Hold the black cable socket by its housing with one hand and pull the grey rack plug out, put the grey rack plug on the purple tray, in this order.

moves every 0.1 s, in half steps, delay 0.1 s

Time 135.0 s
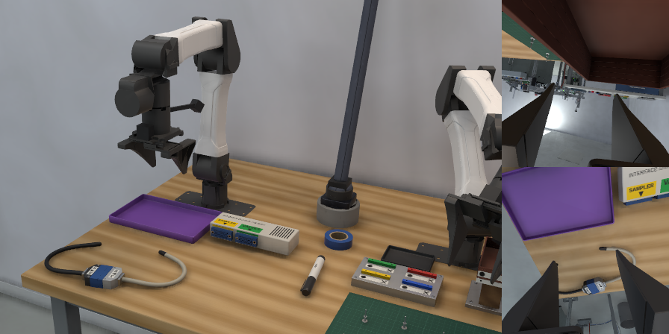C522 R460629554500600500590500457075 L597640474444559442569494428075

hold
R495504491496506498500 L492486503500506500500
R485510478490514498500 L479466508500514500500
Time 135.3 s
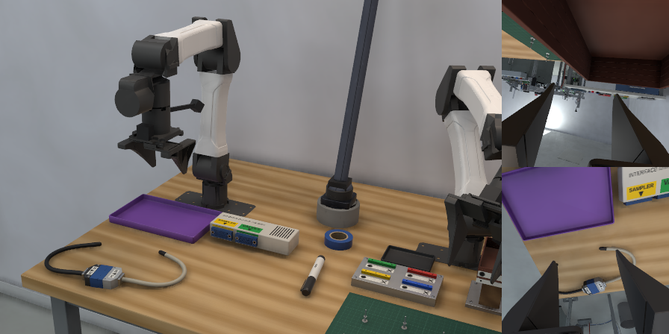C522 R460629554500600499590500457075 L597640474444559442569494427075

R474516465486524496500 L455450517501524498500
R467518455484532493500 L427448527501530498500
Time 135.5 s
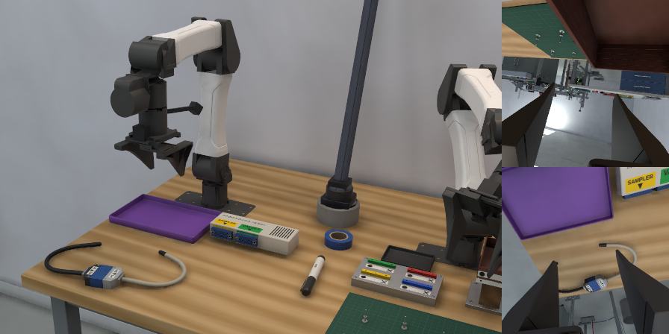C522 R459630552501600496588497452075 L595636475441559445565494424075

R463522449482536490500 L406454535502534496500
R462522448481538487500 L396462542502536496500
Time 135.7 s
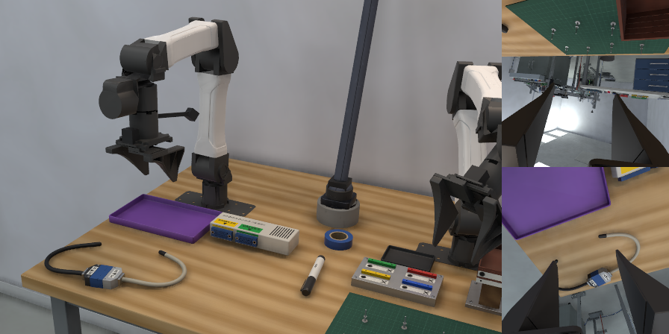C522 R455632547503599490582492443075 L587631477436560452556494418075

R460524447483538484500 L396470544502536496500
R459524445487540481500 L395476546502536496500
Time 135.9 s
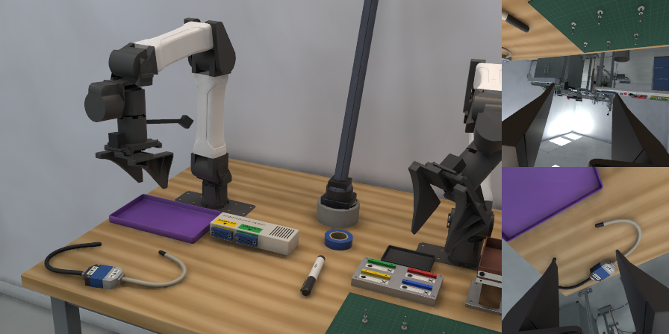C522 R452634543505599484574485434075 L577628481432561460546493412075

R460524443489538480500 L393480545502536496500
R461524444492538479500 L392480547501536498500
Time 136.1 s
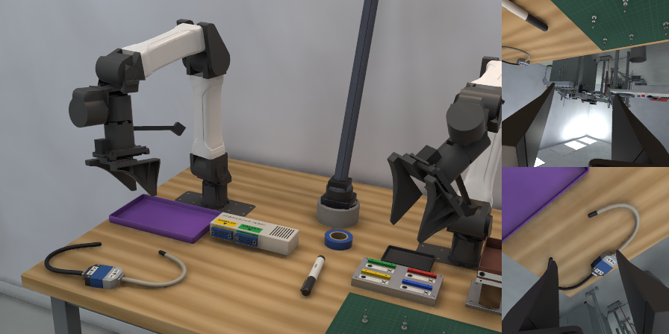C522 R448636537509597479563478426075 L567625485428562468535493407075

R462524446495536476500 L395484546501536498500
R462526448498536475500 L396488544501536498500
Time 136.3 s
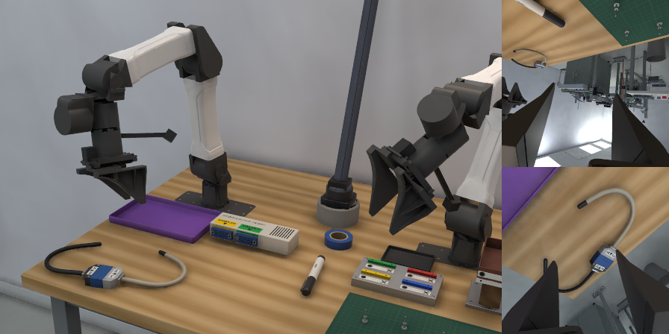C522 R444638532513596475552472420075 L557624489425562477524493403075

R461528450501536474500 L396492542502536496500
R464528452501536472500 L395496541502536496500
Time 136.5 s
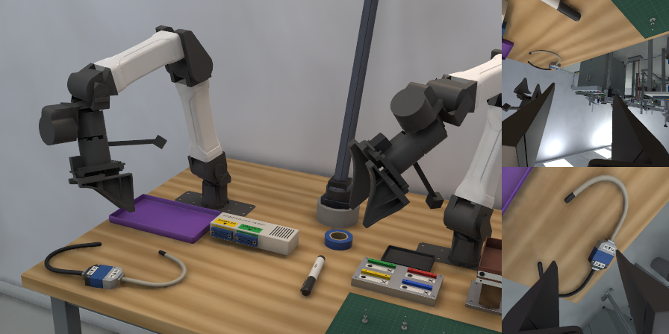C522 R440641527518595473540468414075 L547623493423563486512494401075

R466526452503534473500 L402498538501532498500
R467526451508532473500 L413498534501528498500
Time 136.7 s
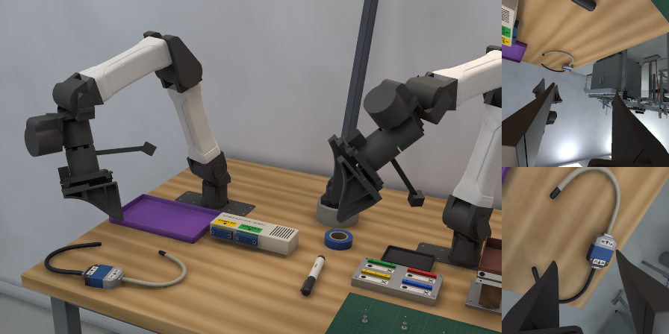C522 R437643523523593471527465410075 L537622497423563495501494400075

R468524453510532472500 L439496524501520498500
R470524458512532473500 L468498512
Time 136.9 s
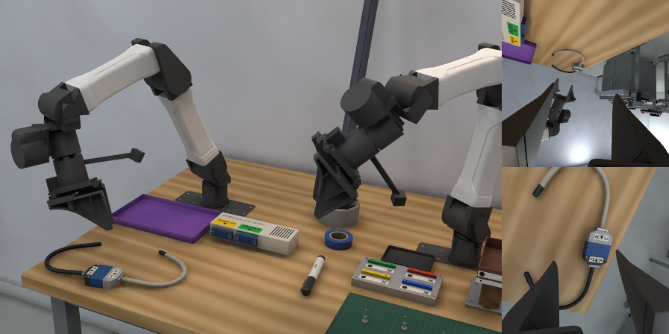C522 R434646518528591471515466407075 L530622500423564502492494400075

R471524461512532473500
R472526464515532472500
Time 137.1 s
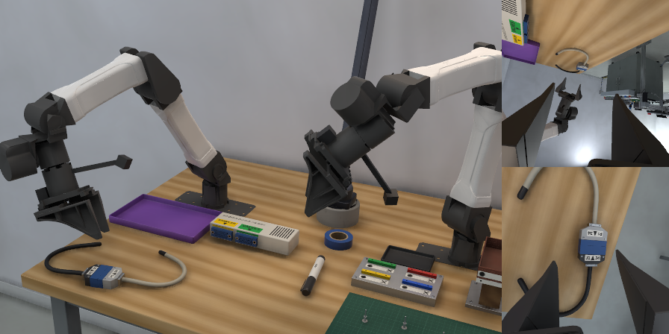C522 R431648515533590471502469405075 L527622501423564504490494401075

R477528468516528474500
R482528477516524479500
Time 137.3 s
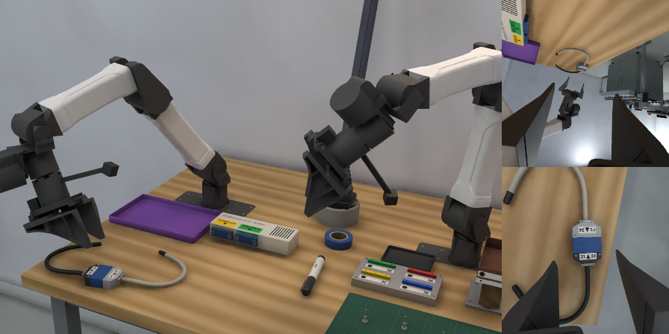C522 R428650511539588472489474404075 L527622501423564504490494401075

R489522486511518485500
hold
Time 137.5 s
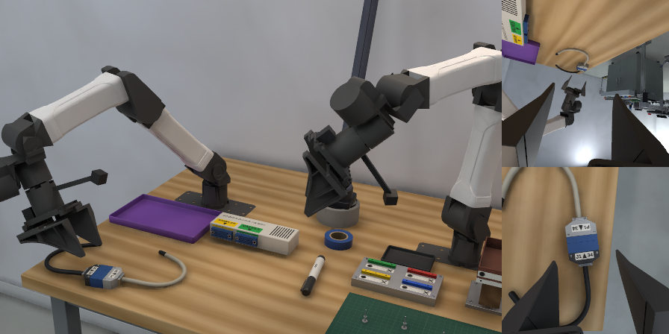C522 R427653509542587473481479404075 L527622501423564504490494401075

R499504497
hold
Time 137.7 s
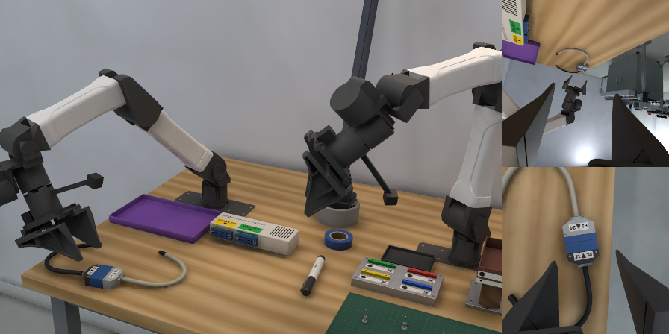C522 R427654509543586473478481404075 L527622501423564504490494401075

hold
R503506499504500495500
R508516497510500493500
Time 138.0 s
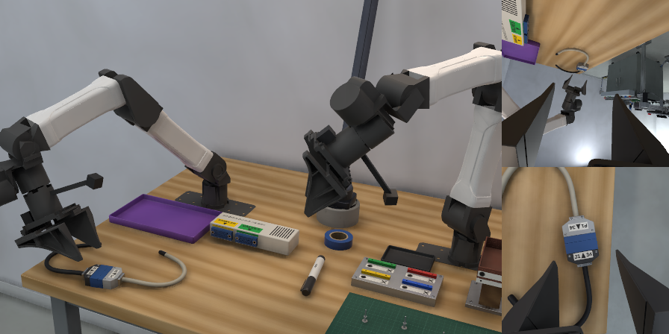C522 R427654509543586473478481404075 L527622501423564504490494401075

R511526496513500490500
R512534497513500490500
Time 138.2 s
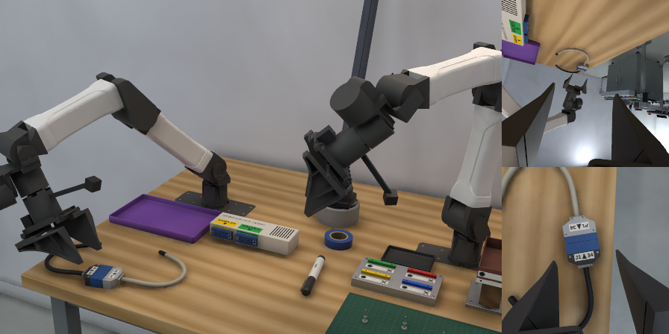C522 R427656509545586476478485404075 L527622501423564504490494401075

R511538496513500490500
R507538499512500492500
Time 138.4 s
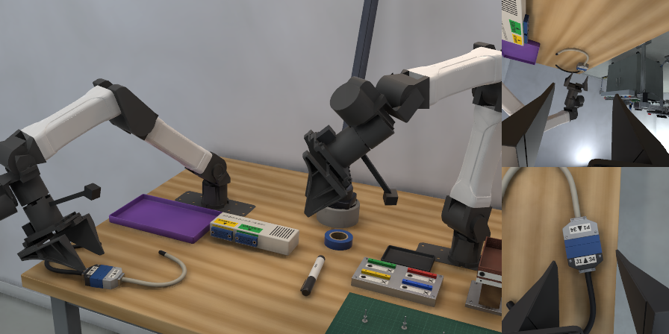C522 R428659508548585480478490403075 L527622501423564504490494401075

R504534500510500493500
R502528501509500495500
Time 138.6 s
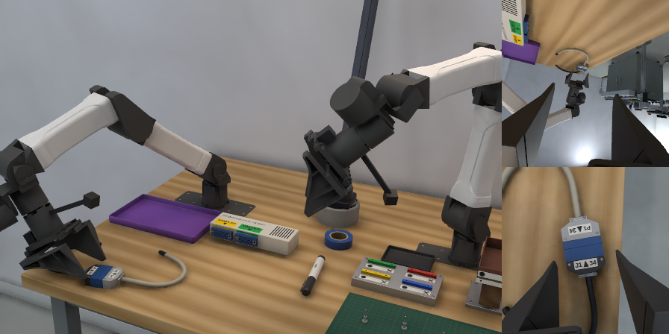C522 R429663508550585483477494403075 L527622501423564504490494401075

R502520501
hold
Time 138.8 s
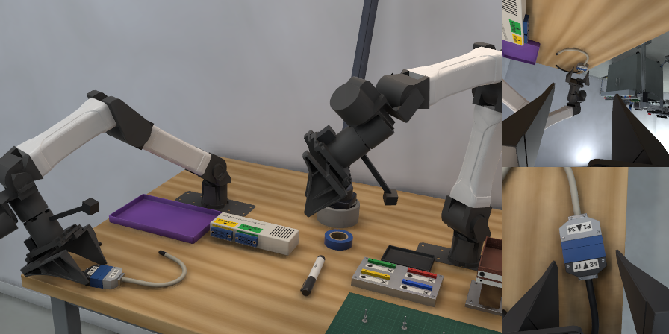C522 R429665508552584485477496403075 L527622501423564504490494401075

hold
R500504500502500501460
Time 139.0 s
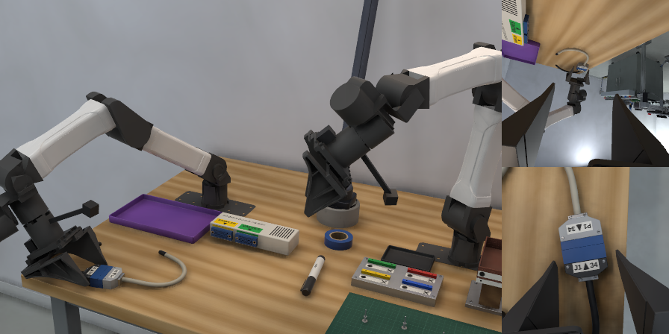C522 R429665508552584485478496403075 L527622501423564504490494401075

R500504500502500501460
R500502500500500500460
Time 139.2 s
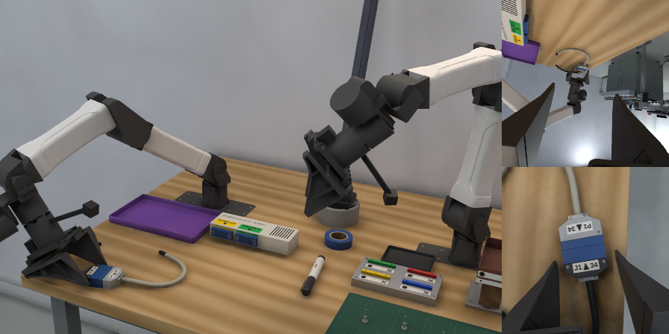C522 R429666508552584485478497403062 L527622501423564504490494401075

R500502500500500500460
R501502498501500498490
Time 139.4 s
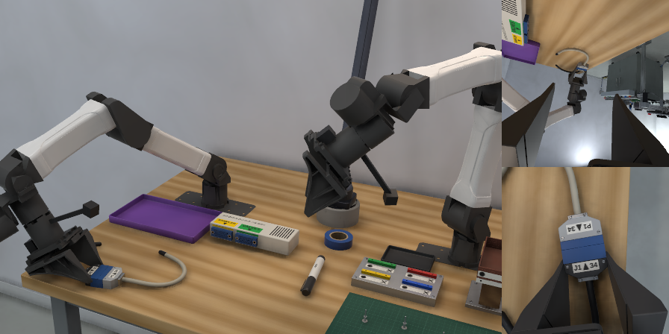C522 R429666508552584485478497403050 L527622501423564504490494401075

R500502500500500500490
R500502500500500500490
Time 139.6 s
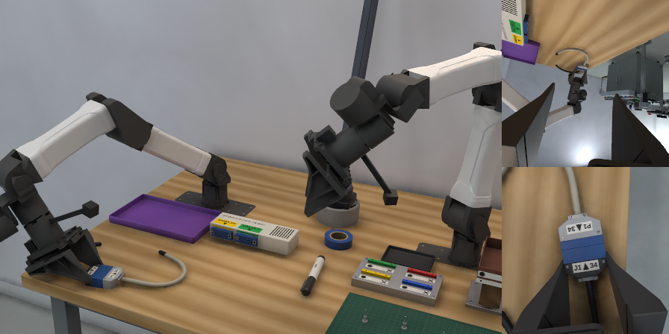C522 R429666508552584486478497403050 L527622501423564504490494401075

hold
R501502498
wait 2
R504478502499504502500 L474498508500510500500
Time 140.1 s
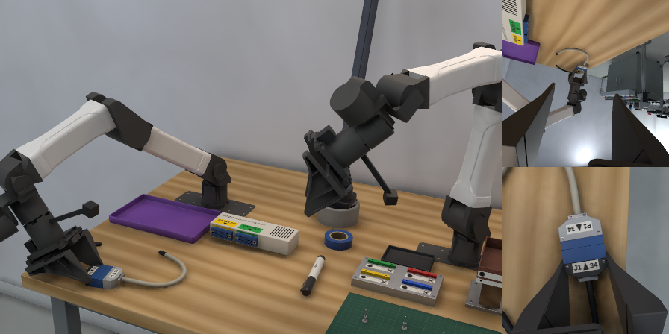C522 R429666508552584486478497403050 L527622501423564504490494401075

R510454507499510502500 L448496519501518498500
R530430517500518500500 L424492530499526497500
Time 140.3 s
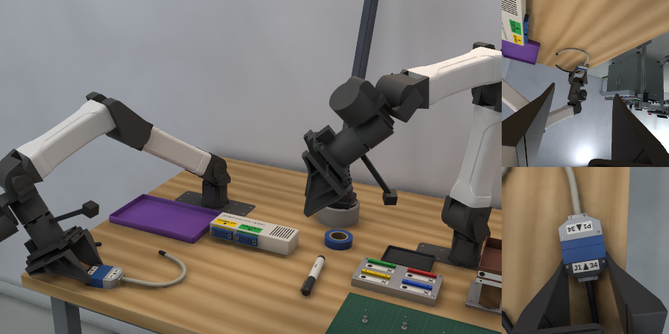C522 R429665508551585485477497403050 L526622502423564506488494401075

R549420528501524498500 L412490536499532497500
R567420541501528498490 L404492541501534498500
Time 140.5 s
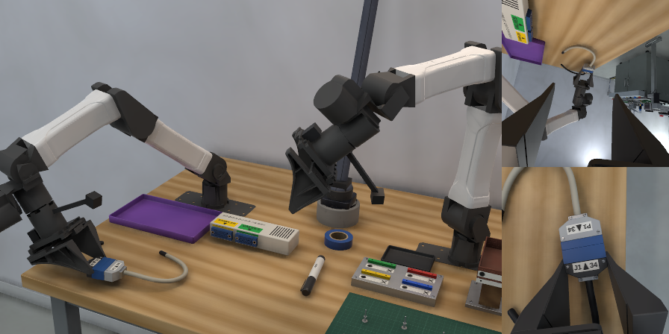C522 R431659509549585482472496404051 L519621504424564511480494402075

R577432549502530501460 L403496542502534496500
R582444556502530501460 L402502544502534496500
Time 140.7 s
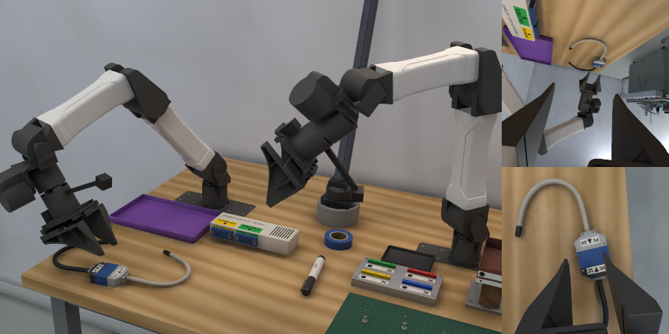C522 R437651513548585478464496407041 L510620508426565520469494405075

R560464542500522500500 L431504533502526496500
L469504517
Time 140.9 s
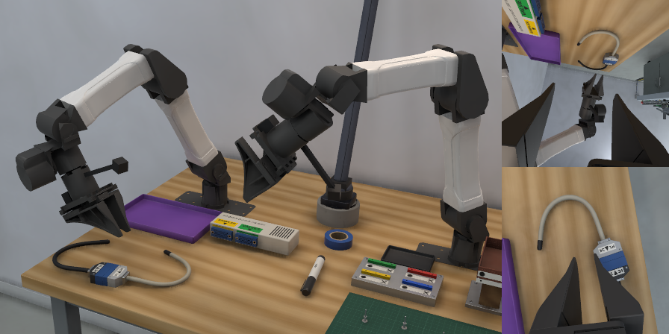C522 R445646518545585474455497411012 L500619512429565528459495409075

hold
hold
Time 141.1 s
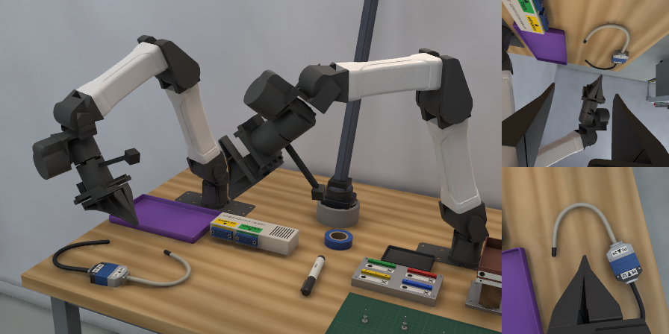C522 R448644520544585472451497413000 L497620514432566532454496411075

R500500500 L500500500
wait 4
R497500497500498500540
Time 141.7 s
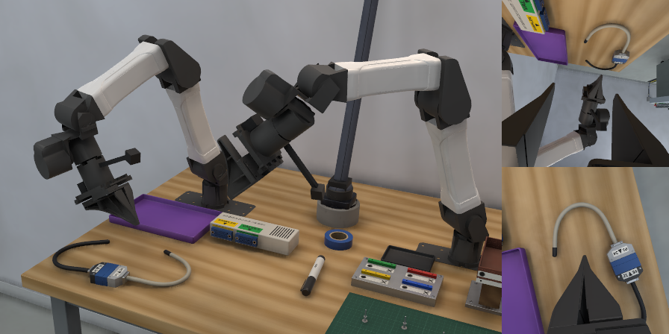C522 R448644520544585472451497413000 L496620514432566532454496411075

R484504486500492500540
R467510477501486498540
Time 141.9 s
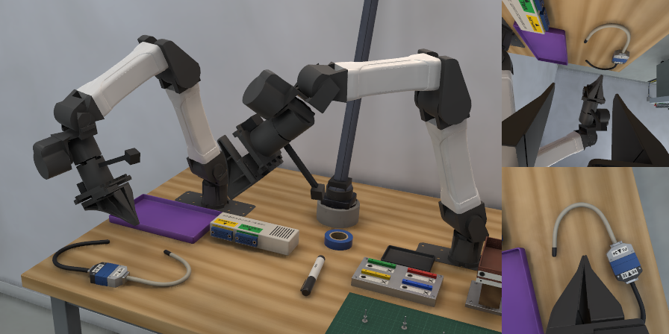C522 R448644520545585473452497412011 L496620514432566532454496411075

R455524469501478498540
R451538468501474498535
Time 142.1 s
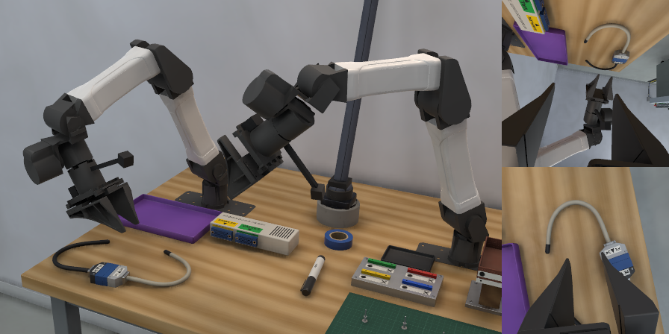C522 R444645517546585475456497410051 L496619514432566532454496411075

R452552470498474499500
R460556476496478500500
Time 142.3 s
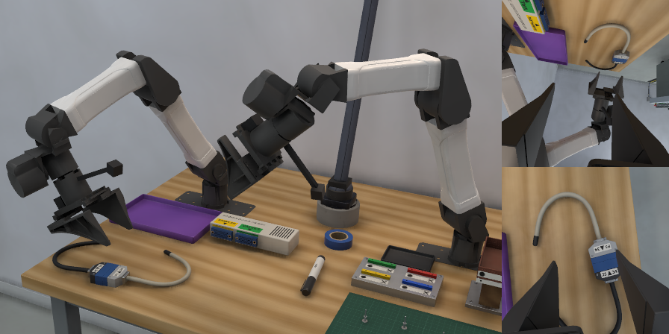C522 R439649514549585479464497407075 L496620514432566532454496411075

R469556482498486499500
R474554484503494499500
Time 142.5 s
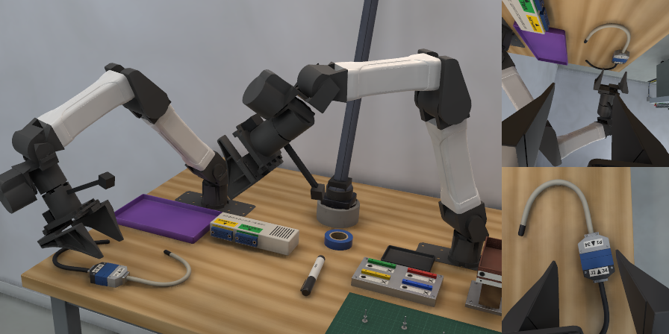C522 R435654512550584481470496405075 L496620514432566532454496411075

R481550487506498496500
R488546493506500496500
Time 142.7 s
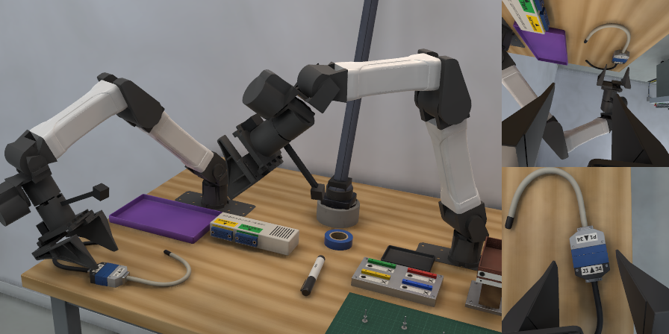C522 R433659511551584483472497404075 L496619514432566532454496411075

R493538497
R496530500503500499500
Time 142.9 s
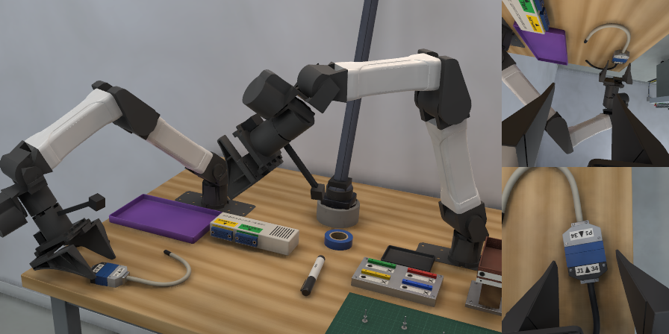C522 R432663510552584484472499404075 L496619514432566532454496411075

R497518501
hold
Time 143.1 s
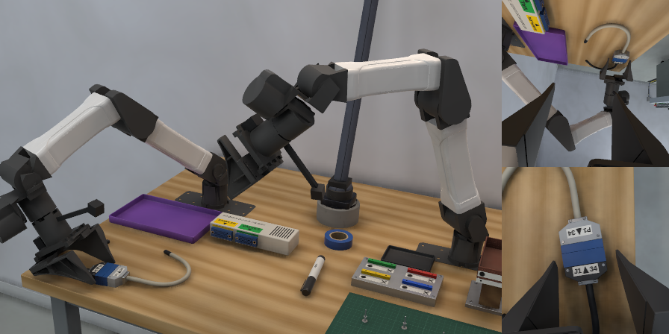C522 R432666510552584484472500404075 L496619514432566532454496411075

hold
R500504500500500500460
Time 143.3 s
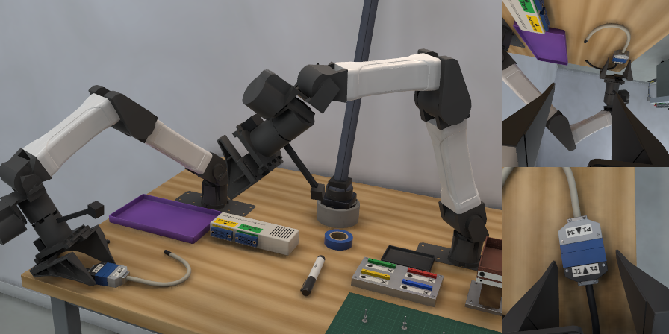C522 R432666510552584484472500404075 L496619514432566532454496411075

R500504500500500500460
R499502502502500501460
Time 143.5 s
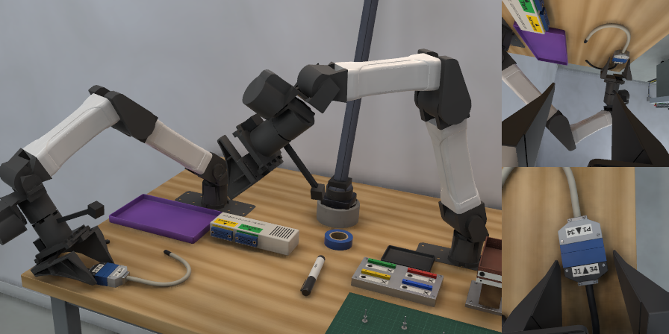C522 R432666510552584484472500404057 L496619514432566532454496411075

R499502502502500501460
R497502501500500500490
R500502500500500500490
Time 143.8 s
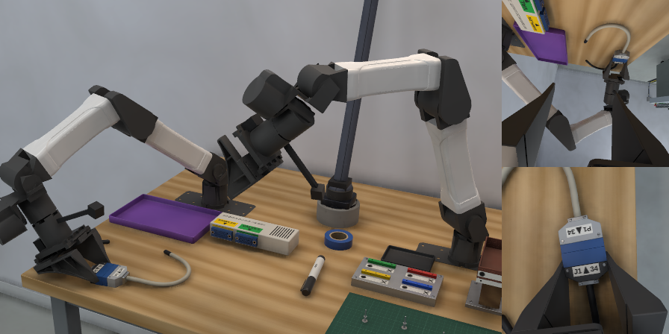C522 R432666510552584484471500404050 L496619514432566532454496411075

R500502500500500500490
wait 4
R503478503502504501500 L491498505500504500500
R508452506501508503500 L481496509500506500500
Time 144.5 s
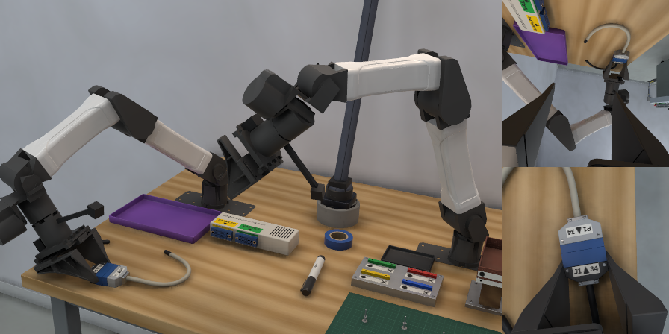C522 R432666510552584484471500404050 L496619514432566532454496411075

R526428516499514502500 L473494512501510498500
R543418527500520500500 L468496519503512499500
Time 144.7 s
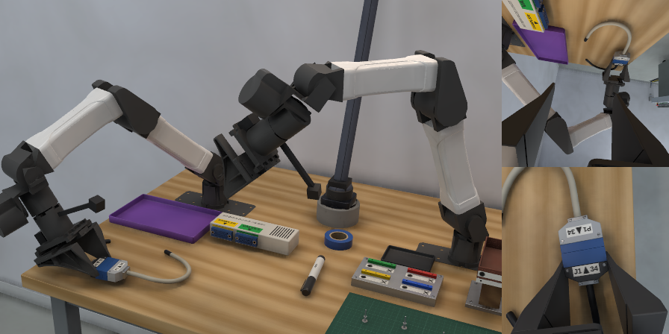C522 R433661511550585483469500405050 L494619515432566534452496412075

R563416541501526498500 L464502523503514499500
R576422551501528498500 L461508524503516499500
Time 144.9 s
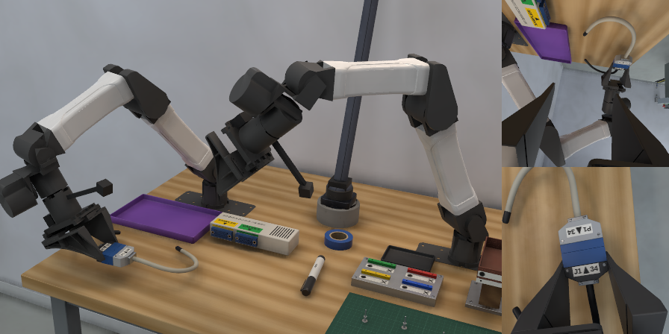C522 R437654513548585480462499407050 L491618516434565537449496414075

R587434560500528500500 L460514526502516496500
R591446562500528500500 L463520525502516496500
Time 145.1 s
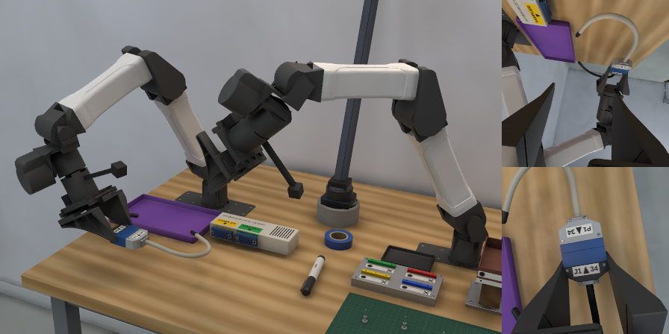C522 R444647518545586476454499411050 L487619519436565541444497417075

R595454562500528500500 L467526525501514498500
R595460557501526498500 L473528521503514499500
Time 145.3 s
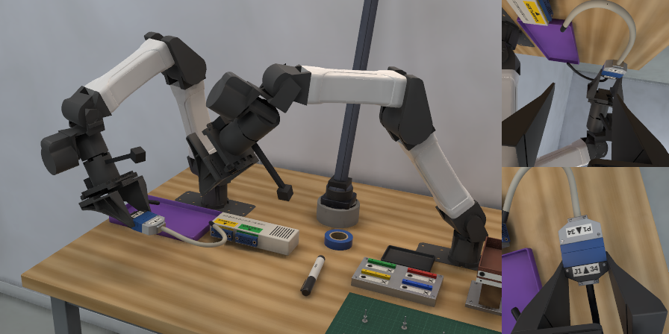C522 R452643524542587472447499415050 L483621521439566544440498420075

R589468552501524498500 L479526519503512499500
R575478544499520497500 L485524515501510498500
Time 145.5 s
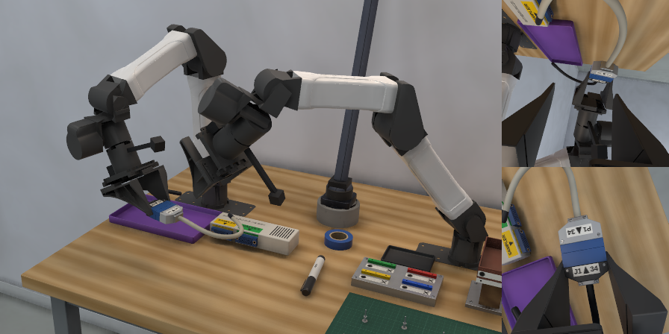C522 R461639530539587470440499420050 L481624523441566547437498423075

R549486528 L492516509501506498500
R524492510499506497500
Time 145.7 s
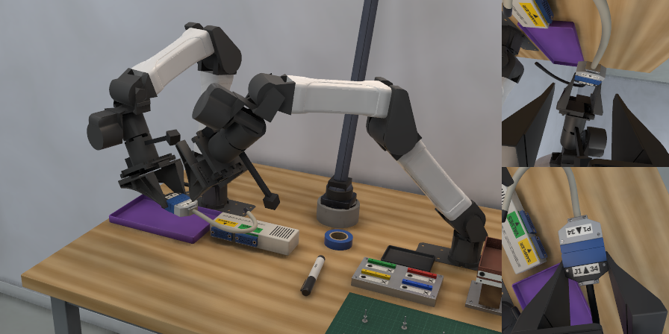C522 R467638534537587468435499424050 L480626524442566549435499424075

hold
hold
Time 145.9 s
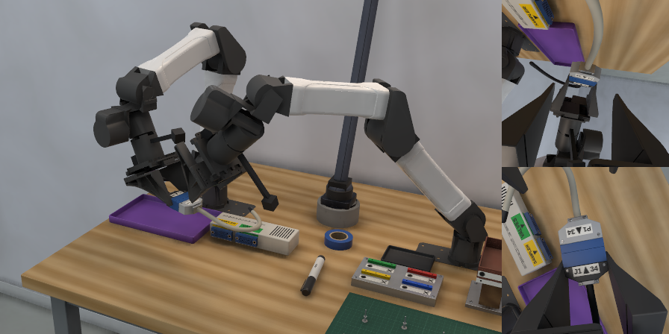C522 R468638535536587467434499425050 L479626524443566549434499424075

hold
L488512512504502506500
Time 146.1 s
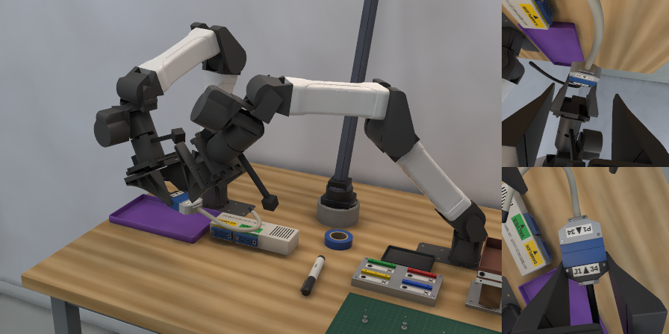C522 R468638535536587467434499425050 L479626524443566549434499424075

L477524523507502514500
L471530527510502517500
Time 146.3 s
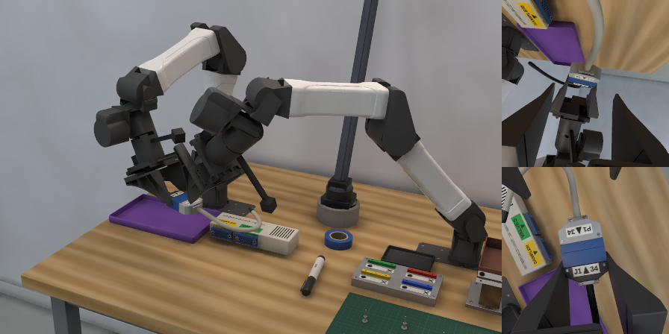C522 R468638535536587468434499425050 L478628526442564550434499425075

L471526527509502519500
L474524524508502517500
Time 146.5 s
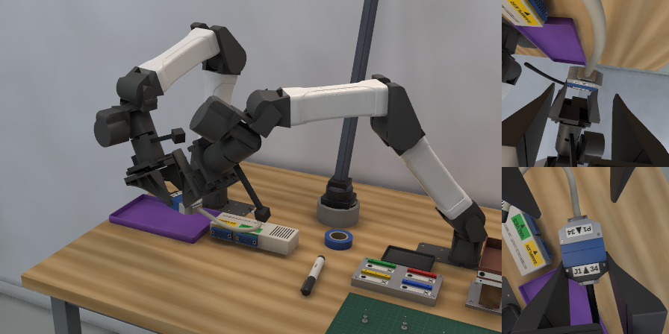C522 R468638535536587468434499425050 L475630528438559552434497425075

L480524520508500512500
L484522517
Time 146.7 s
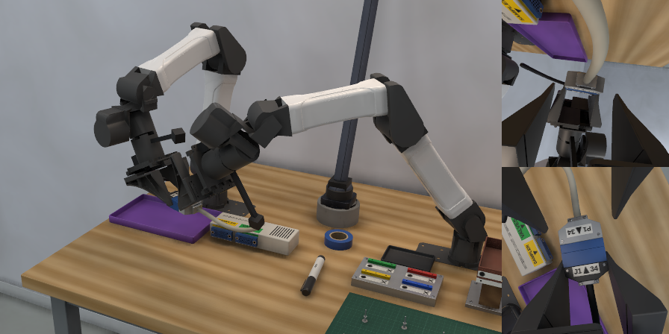C522 R468638535536587468434499425050 L473633530435554554434495425075

L488518512
L492510508
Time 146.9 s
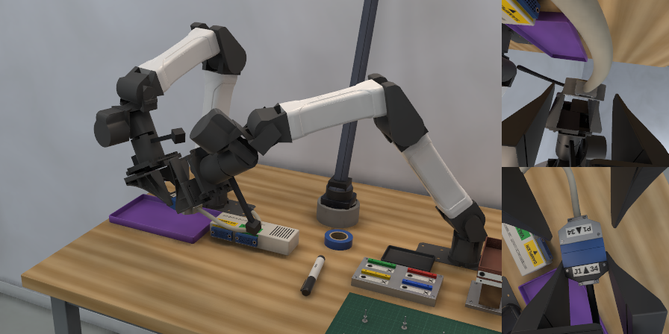C522 R468638535536587468434499425050 L471635531434552554434496425075

hold
hold
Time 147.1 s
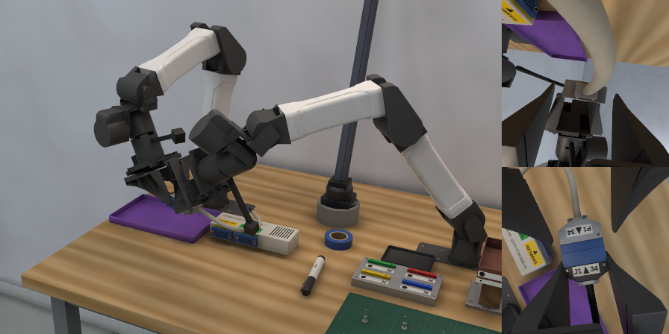C522 R468638535536587468434499425050 L471636532434552555434495425075

L499502502500500500460
L499502502500500500460
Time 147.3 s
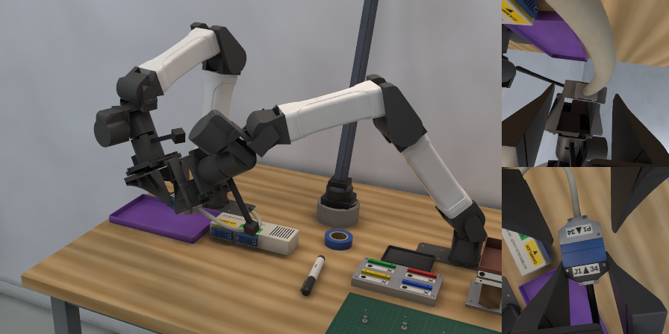C522 R468638535536587468434499425050 L471636532434552555434495425074

L500504500500500500460
L498504499500500500490
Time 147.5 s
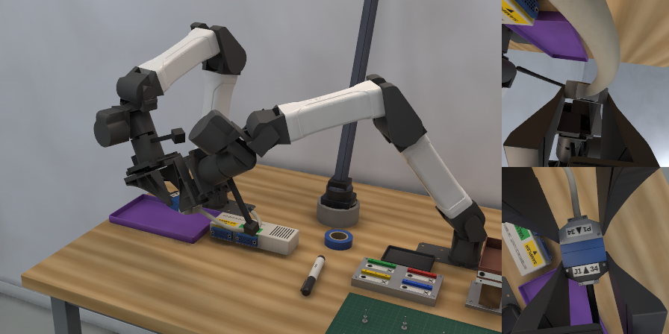C522 R468638535536587467434499425050 L471636532434552555434495425049

L499504502500500500490
L500502500500500500490
hold
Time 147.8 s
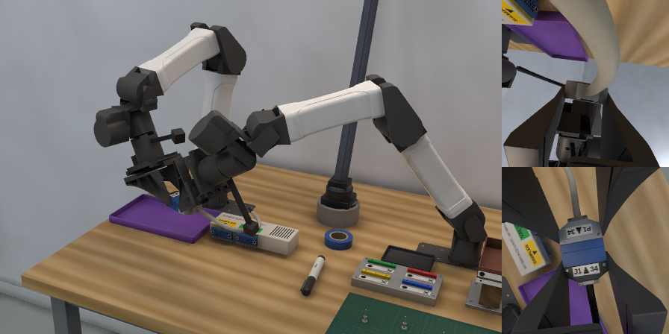C522 R468638535536588468434499425050 L471636532434552555434495425049

hold
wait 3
R485508515504492511500 L530526487495500487500
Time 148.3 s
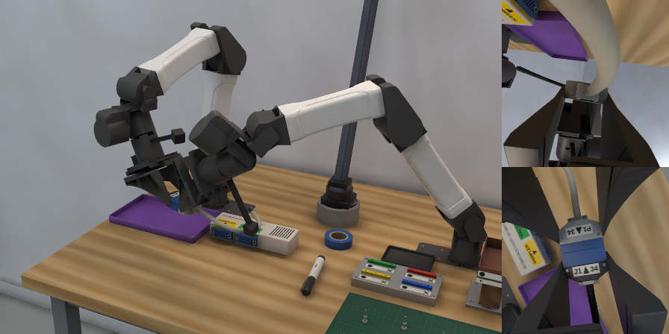C522 R468638535536588468434499425050 L471636532434552555434495425049

R465522530512490523500 L558550468492496473500
R446532533521504527500 L580572441488478453500
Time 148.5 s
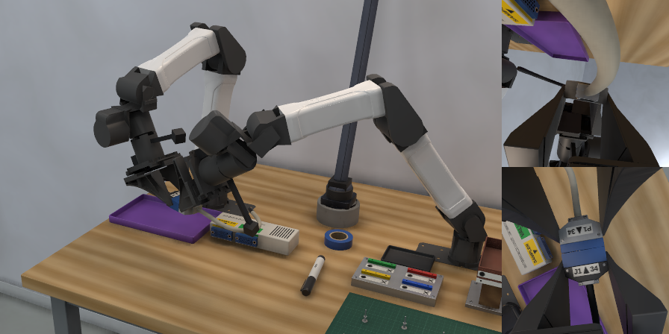C522 R468638535536588468435499424050 L471636532434552555434495425049

R431538533527520529500 L595590417485462439500
R435540539527508534500 L596586431486474442500
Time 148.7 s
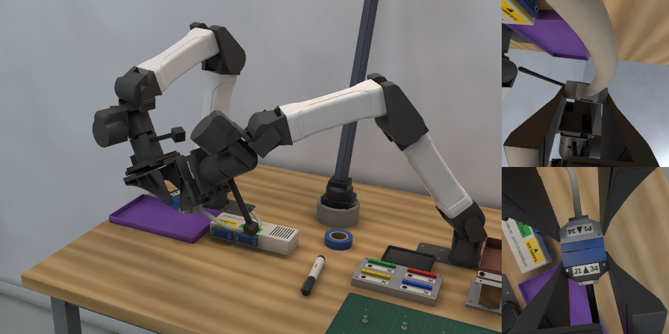C522 R467638536536588468435499424050 L472636531434552554435495424049

R442544547525494537500 L595582448486490448500
R438546541530504537500 L600586437485478441500
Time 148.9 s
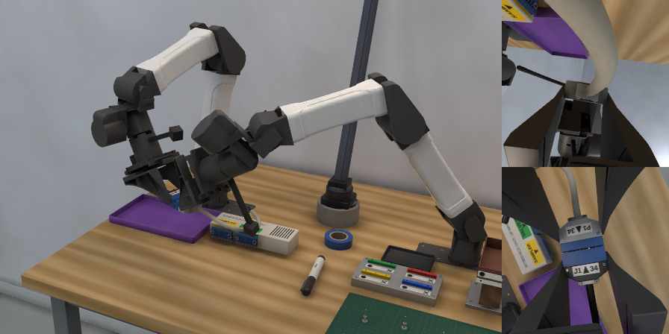C522 R466638536536587467434499424050 L472636530433551554435495424049

R432546531533518534500 L601592420484462432500
R437546538531508538500 L598588436486472437500
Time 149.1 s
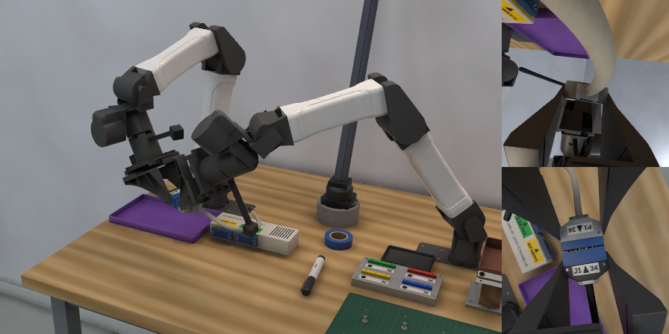C522 R467638536537587467435499424050 L472636530433551554435495424049

R444546548528492541500 L594582456487488446500
R439546543531502540500 L595588443485478441500
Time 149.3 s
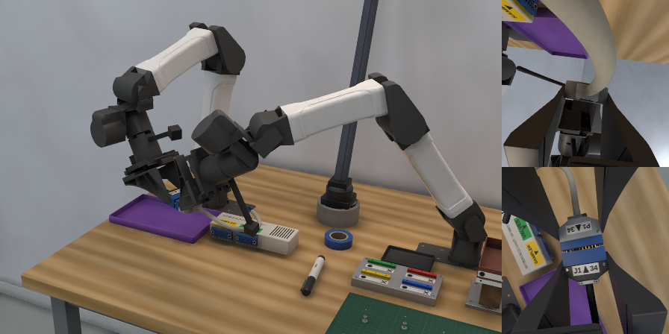C522 R466637536537587466434499425050 L472636530433551554435495424049

R435544533534520532500 L594594426483460434500
R440546537530508535500 L589586441486472442500
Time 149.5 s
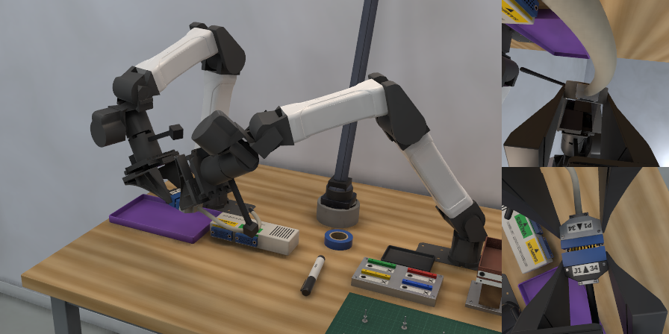C522 R466637536537587466435498424050 L472636530434551554434495425049

R459540543523486536500 L583572471489496456500
R486520527510478522500 L544530509497514481500
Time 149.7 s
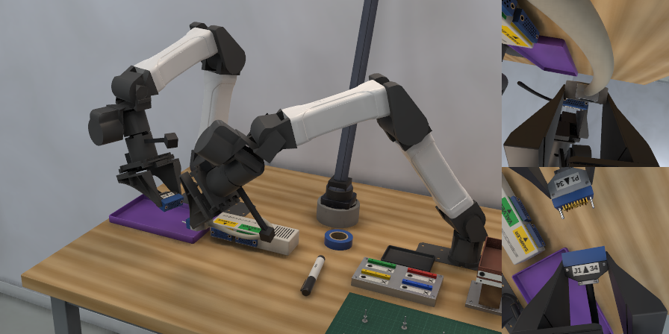C522 R461641539527593474433499426050 L479643524438564546441502419049

L522514510
L510504502500502496500
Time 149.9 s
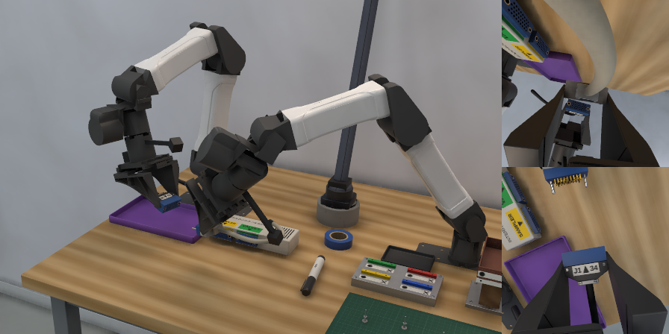C522 R461643541524595478439497421050 L482645525443566549437504423049

R497500501
hold
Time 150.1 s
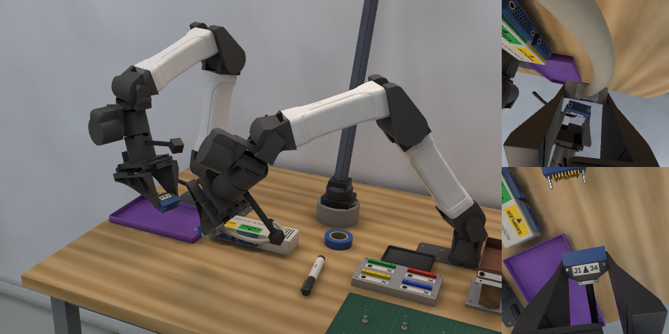C522 R461643542523595478439497421050 L482645525444567549437504423049

hold
hold
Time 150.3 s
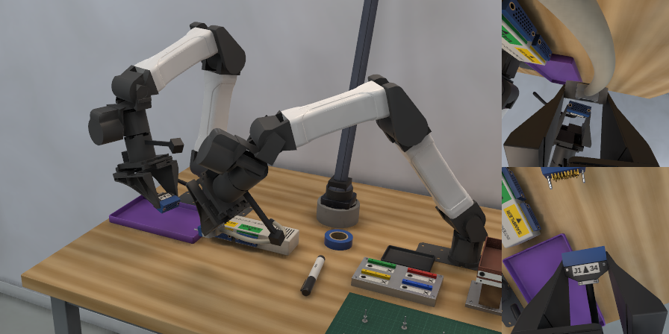C522 R460643542523595478439497421050 L483645525444567549437504423049

R477502477497492497500 L490488528500506500500
R456506452497486492500 L479480558498512499500
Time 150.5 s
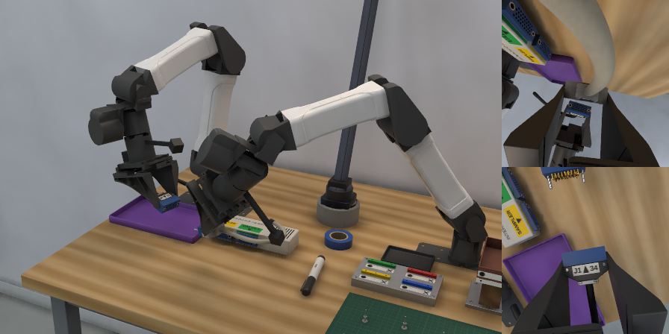C522 R460643541523595478439497421050 L483645526444567549436504423049

R436514428495478487500 L464482587497516501500
R427522418494476484500 L459496604497520501500
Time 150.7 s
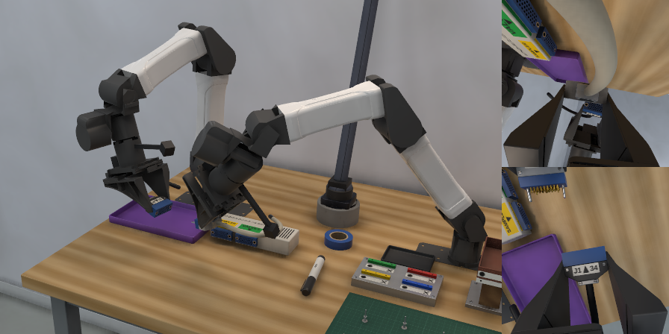C522 R455644536527594479444498418050 L480643532447567551433503426049

R426530415495474482500 L455514607497520501500
R429536418495476482500 L454528604497520501500
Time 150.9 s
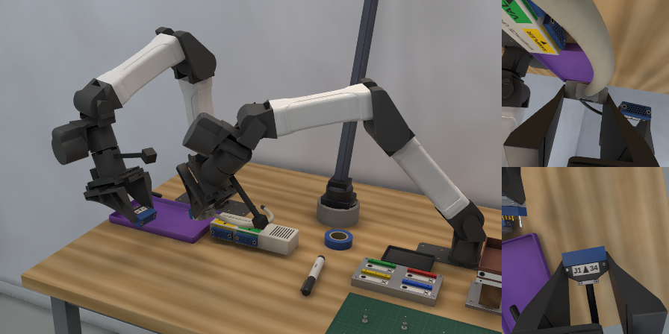C522 R448646528534592480450499413050 L476643542450567554428502430049

R437540429494478484500 L460540592499518502500
R446544439494480484500 L464548576499516502500
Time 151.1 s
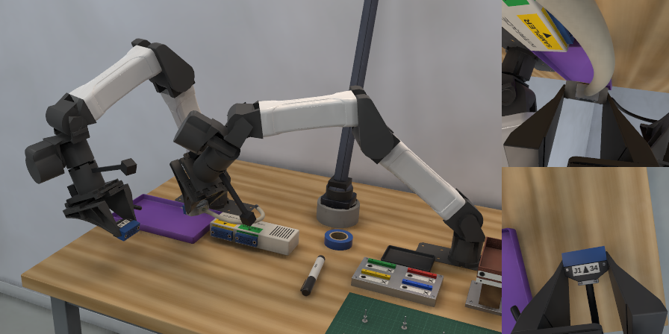C522 R441649521540590481457500410050 L472646551453568556424501435049

R459548449496482485500 L473552556498514499500
R469550460497484488500 L478556545497514501500
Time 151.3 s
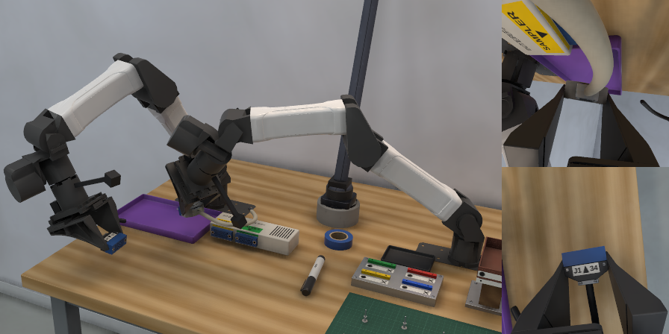C522 R436654515545587482463500407050 L469651558455568558421501439049

R479548473498486490500 L484554532
R488546484497490492500 L488548523500506500500
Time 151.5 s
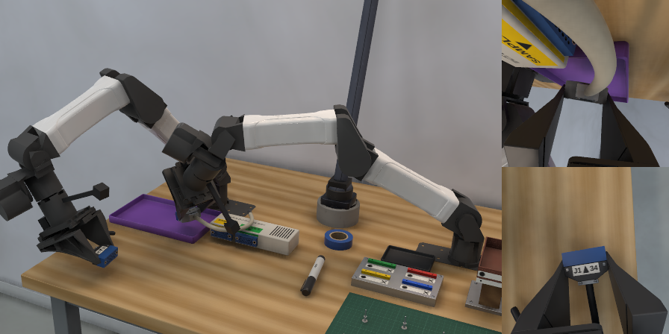C522 R433659512549586484468500405050 L467656562458568560418500442049

R493540490 L488538517
R500532496500498496500 L490530513
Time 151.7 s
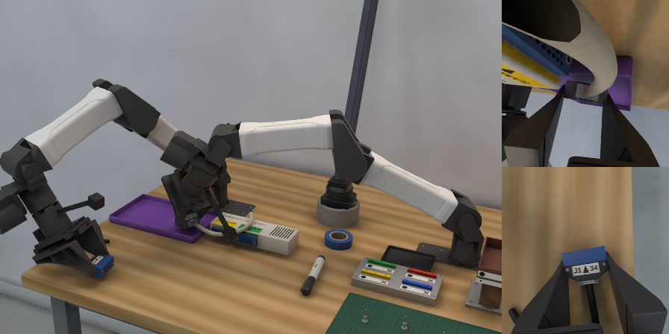C522 R432663510551585484471500404050 L466661564459569560418501443049

R502518496 L492518508
hold
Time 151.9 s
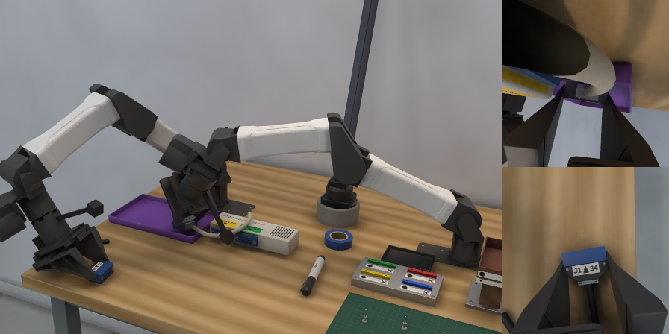C522 R432666510552584485472500404050 L464662565458568560417499444049

hold
hold
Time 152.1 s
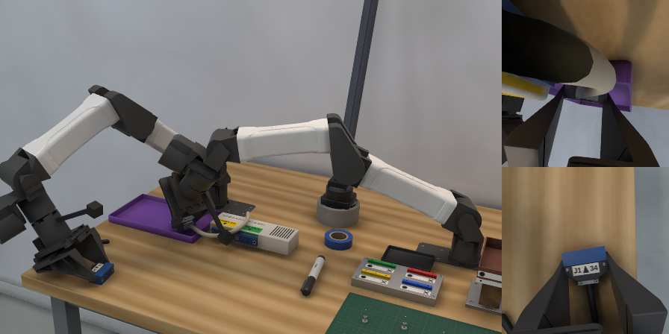C522 R432666510552584485471500404050 L464662565458567561417499444049

R500502500500500500526 L506516501500500496511
hold
hold
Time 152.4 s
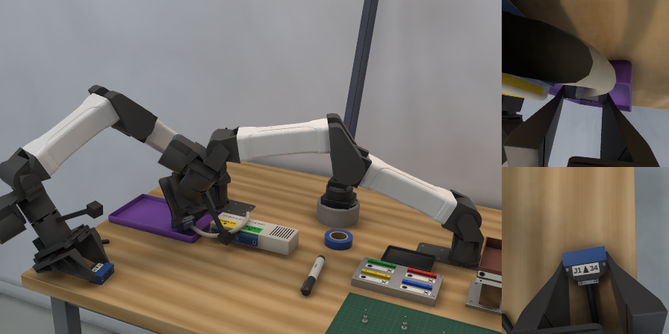C522 R432666510552584485471500404058 L464662565458567561417499444049

hold
R498488499497500501500 L508498497
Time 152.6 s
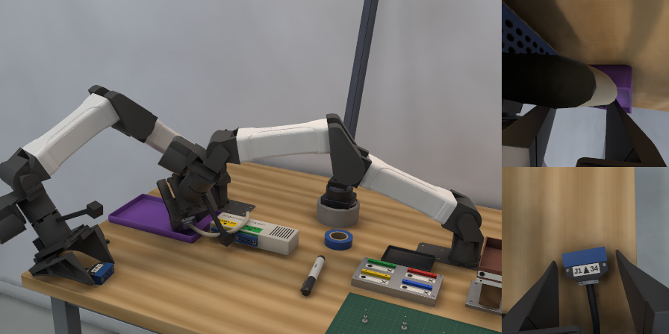C522 R432666510552584485471500404075 L464663565458567561417499444060

R496462498493500506500 L513474490
R492432499484498511500 L526448485497500497500
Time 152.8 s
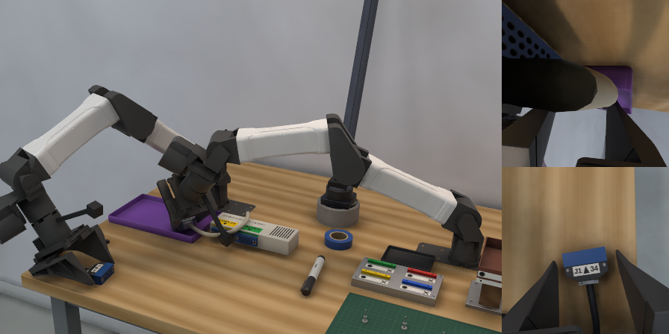C522 R432666510552584484471500404075 L465663565458567561417500444060

R487408501476498516500 L543426477498500495500
R481404503472500518500 L559418469498500495500
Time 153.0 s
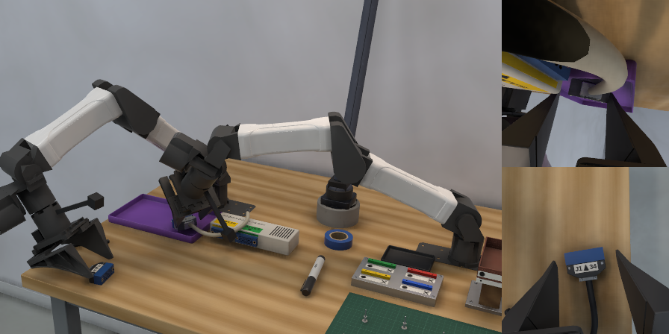C522 R431660510549585481472495404075 L467659563459568561417501444060

R479412504473500517500 L575424463499500493500
R481436503479500513500 L581436464499500493500
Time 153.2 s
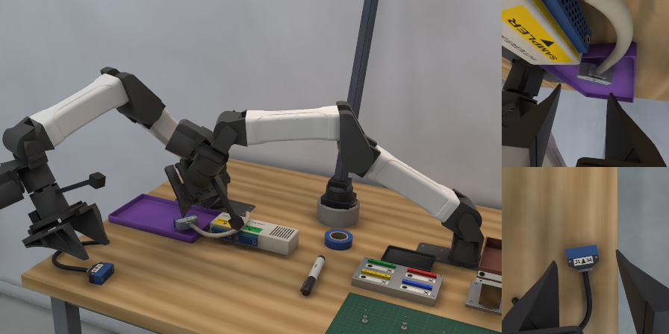C522 R429651510544586473472485405075 L472651560460569560417502444060

R488466501 L580450467499500493500
R497488501495500502500 L562466477
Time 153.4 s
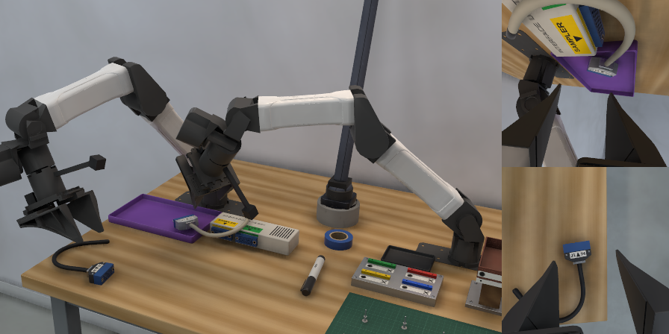C522 R427644510540586467473476407075 L479644557462571560418503444060

R500496500 L536484487
hold
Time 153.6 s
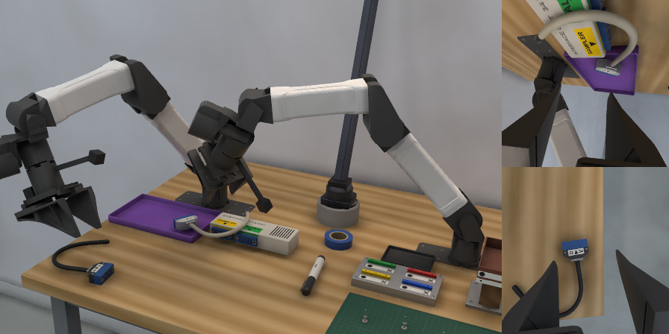C522 R427643510539585466473475407075 L485641554463572559418505444060

hold
hold
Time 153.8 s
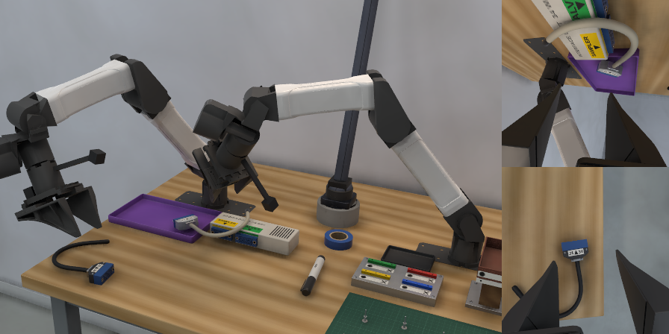C522 R427643510539585465473475407075 L487640554463572559418505443060

hold
hold
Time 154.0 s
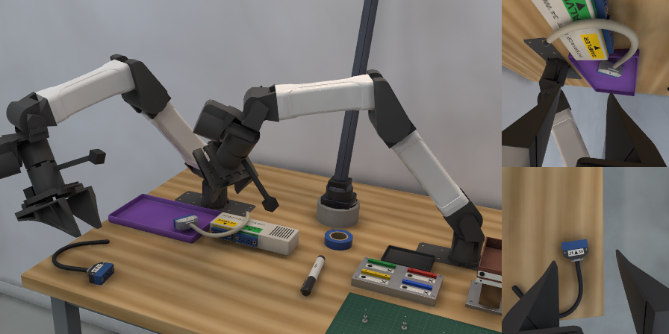C522 R427643510539585465473474407075 L487641554464572559418505443060

hold
hold
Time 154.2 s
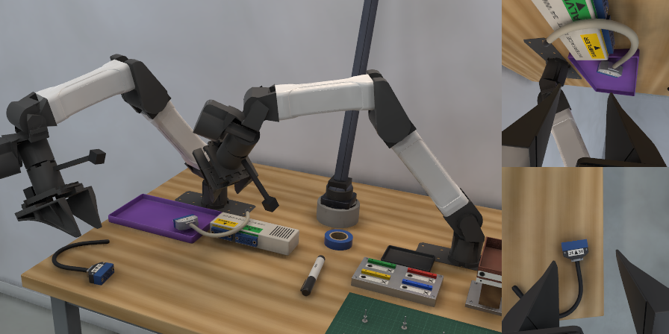C522 R427643510539585465473474407075 L487641554464572559418505443060

hold
hold
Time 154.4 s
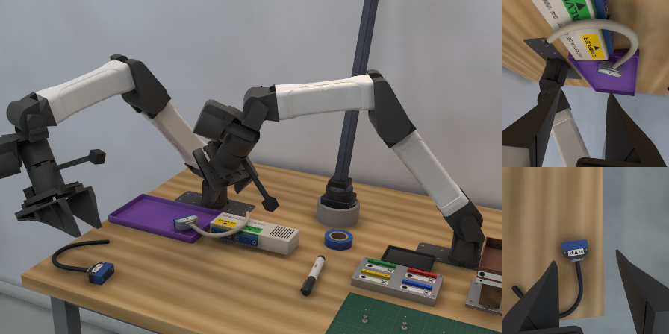C522 R427643510539585465473474407075 L487641554464572559418505443060

hold
hold
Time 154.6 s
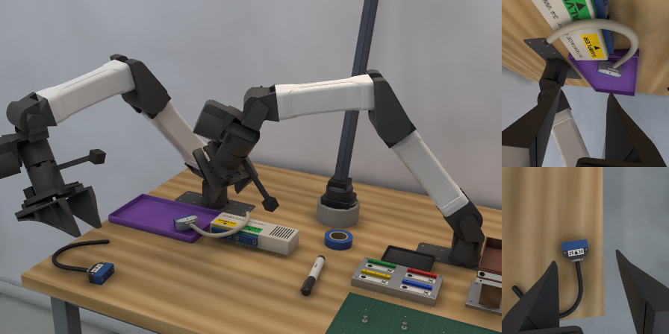C522 R427643510539585465473474407075 L487641554464572559418505443060

done
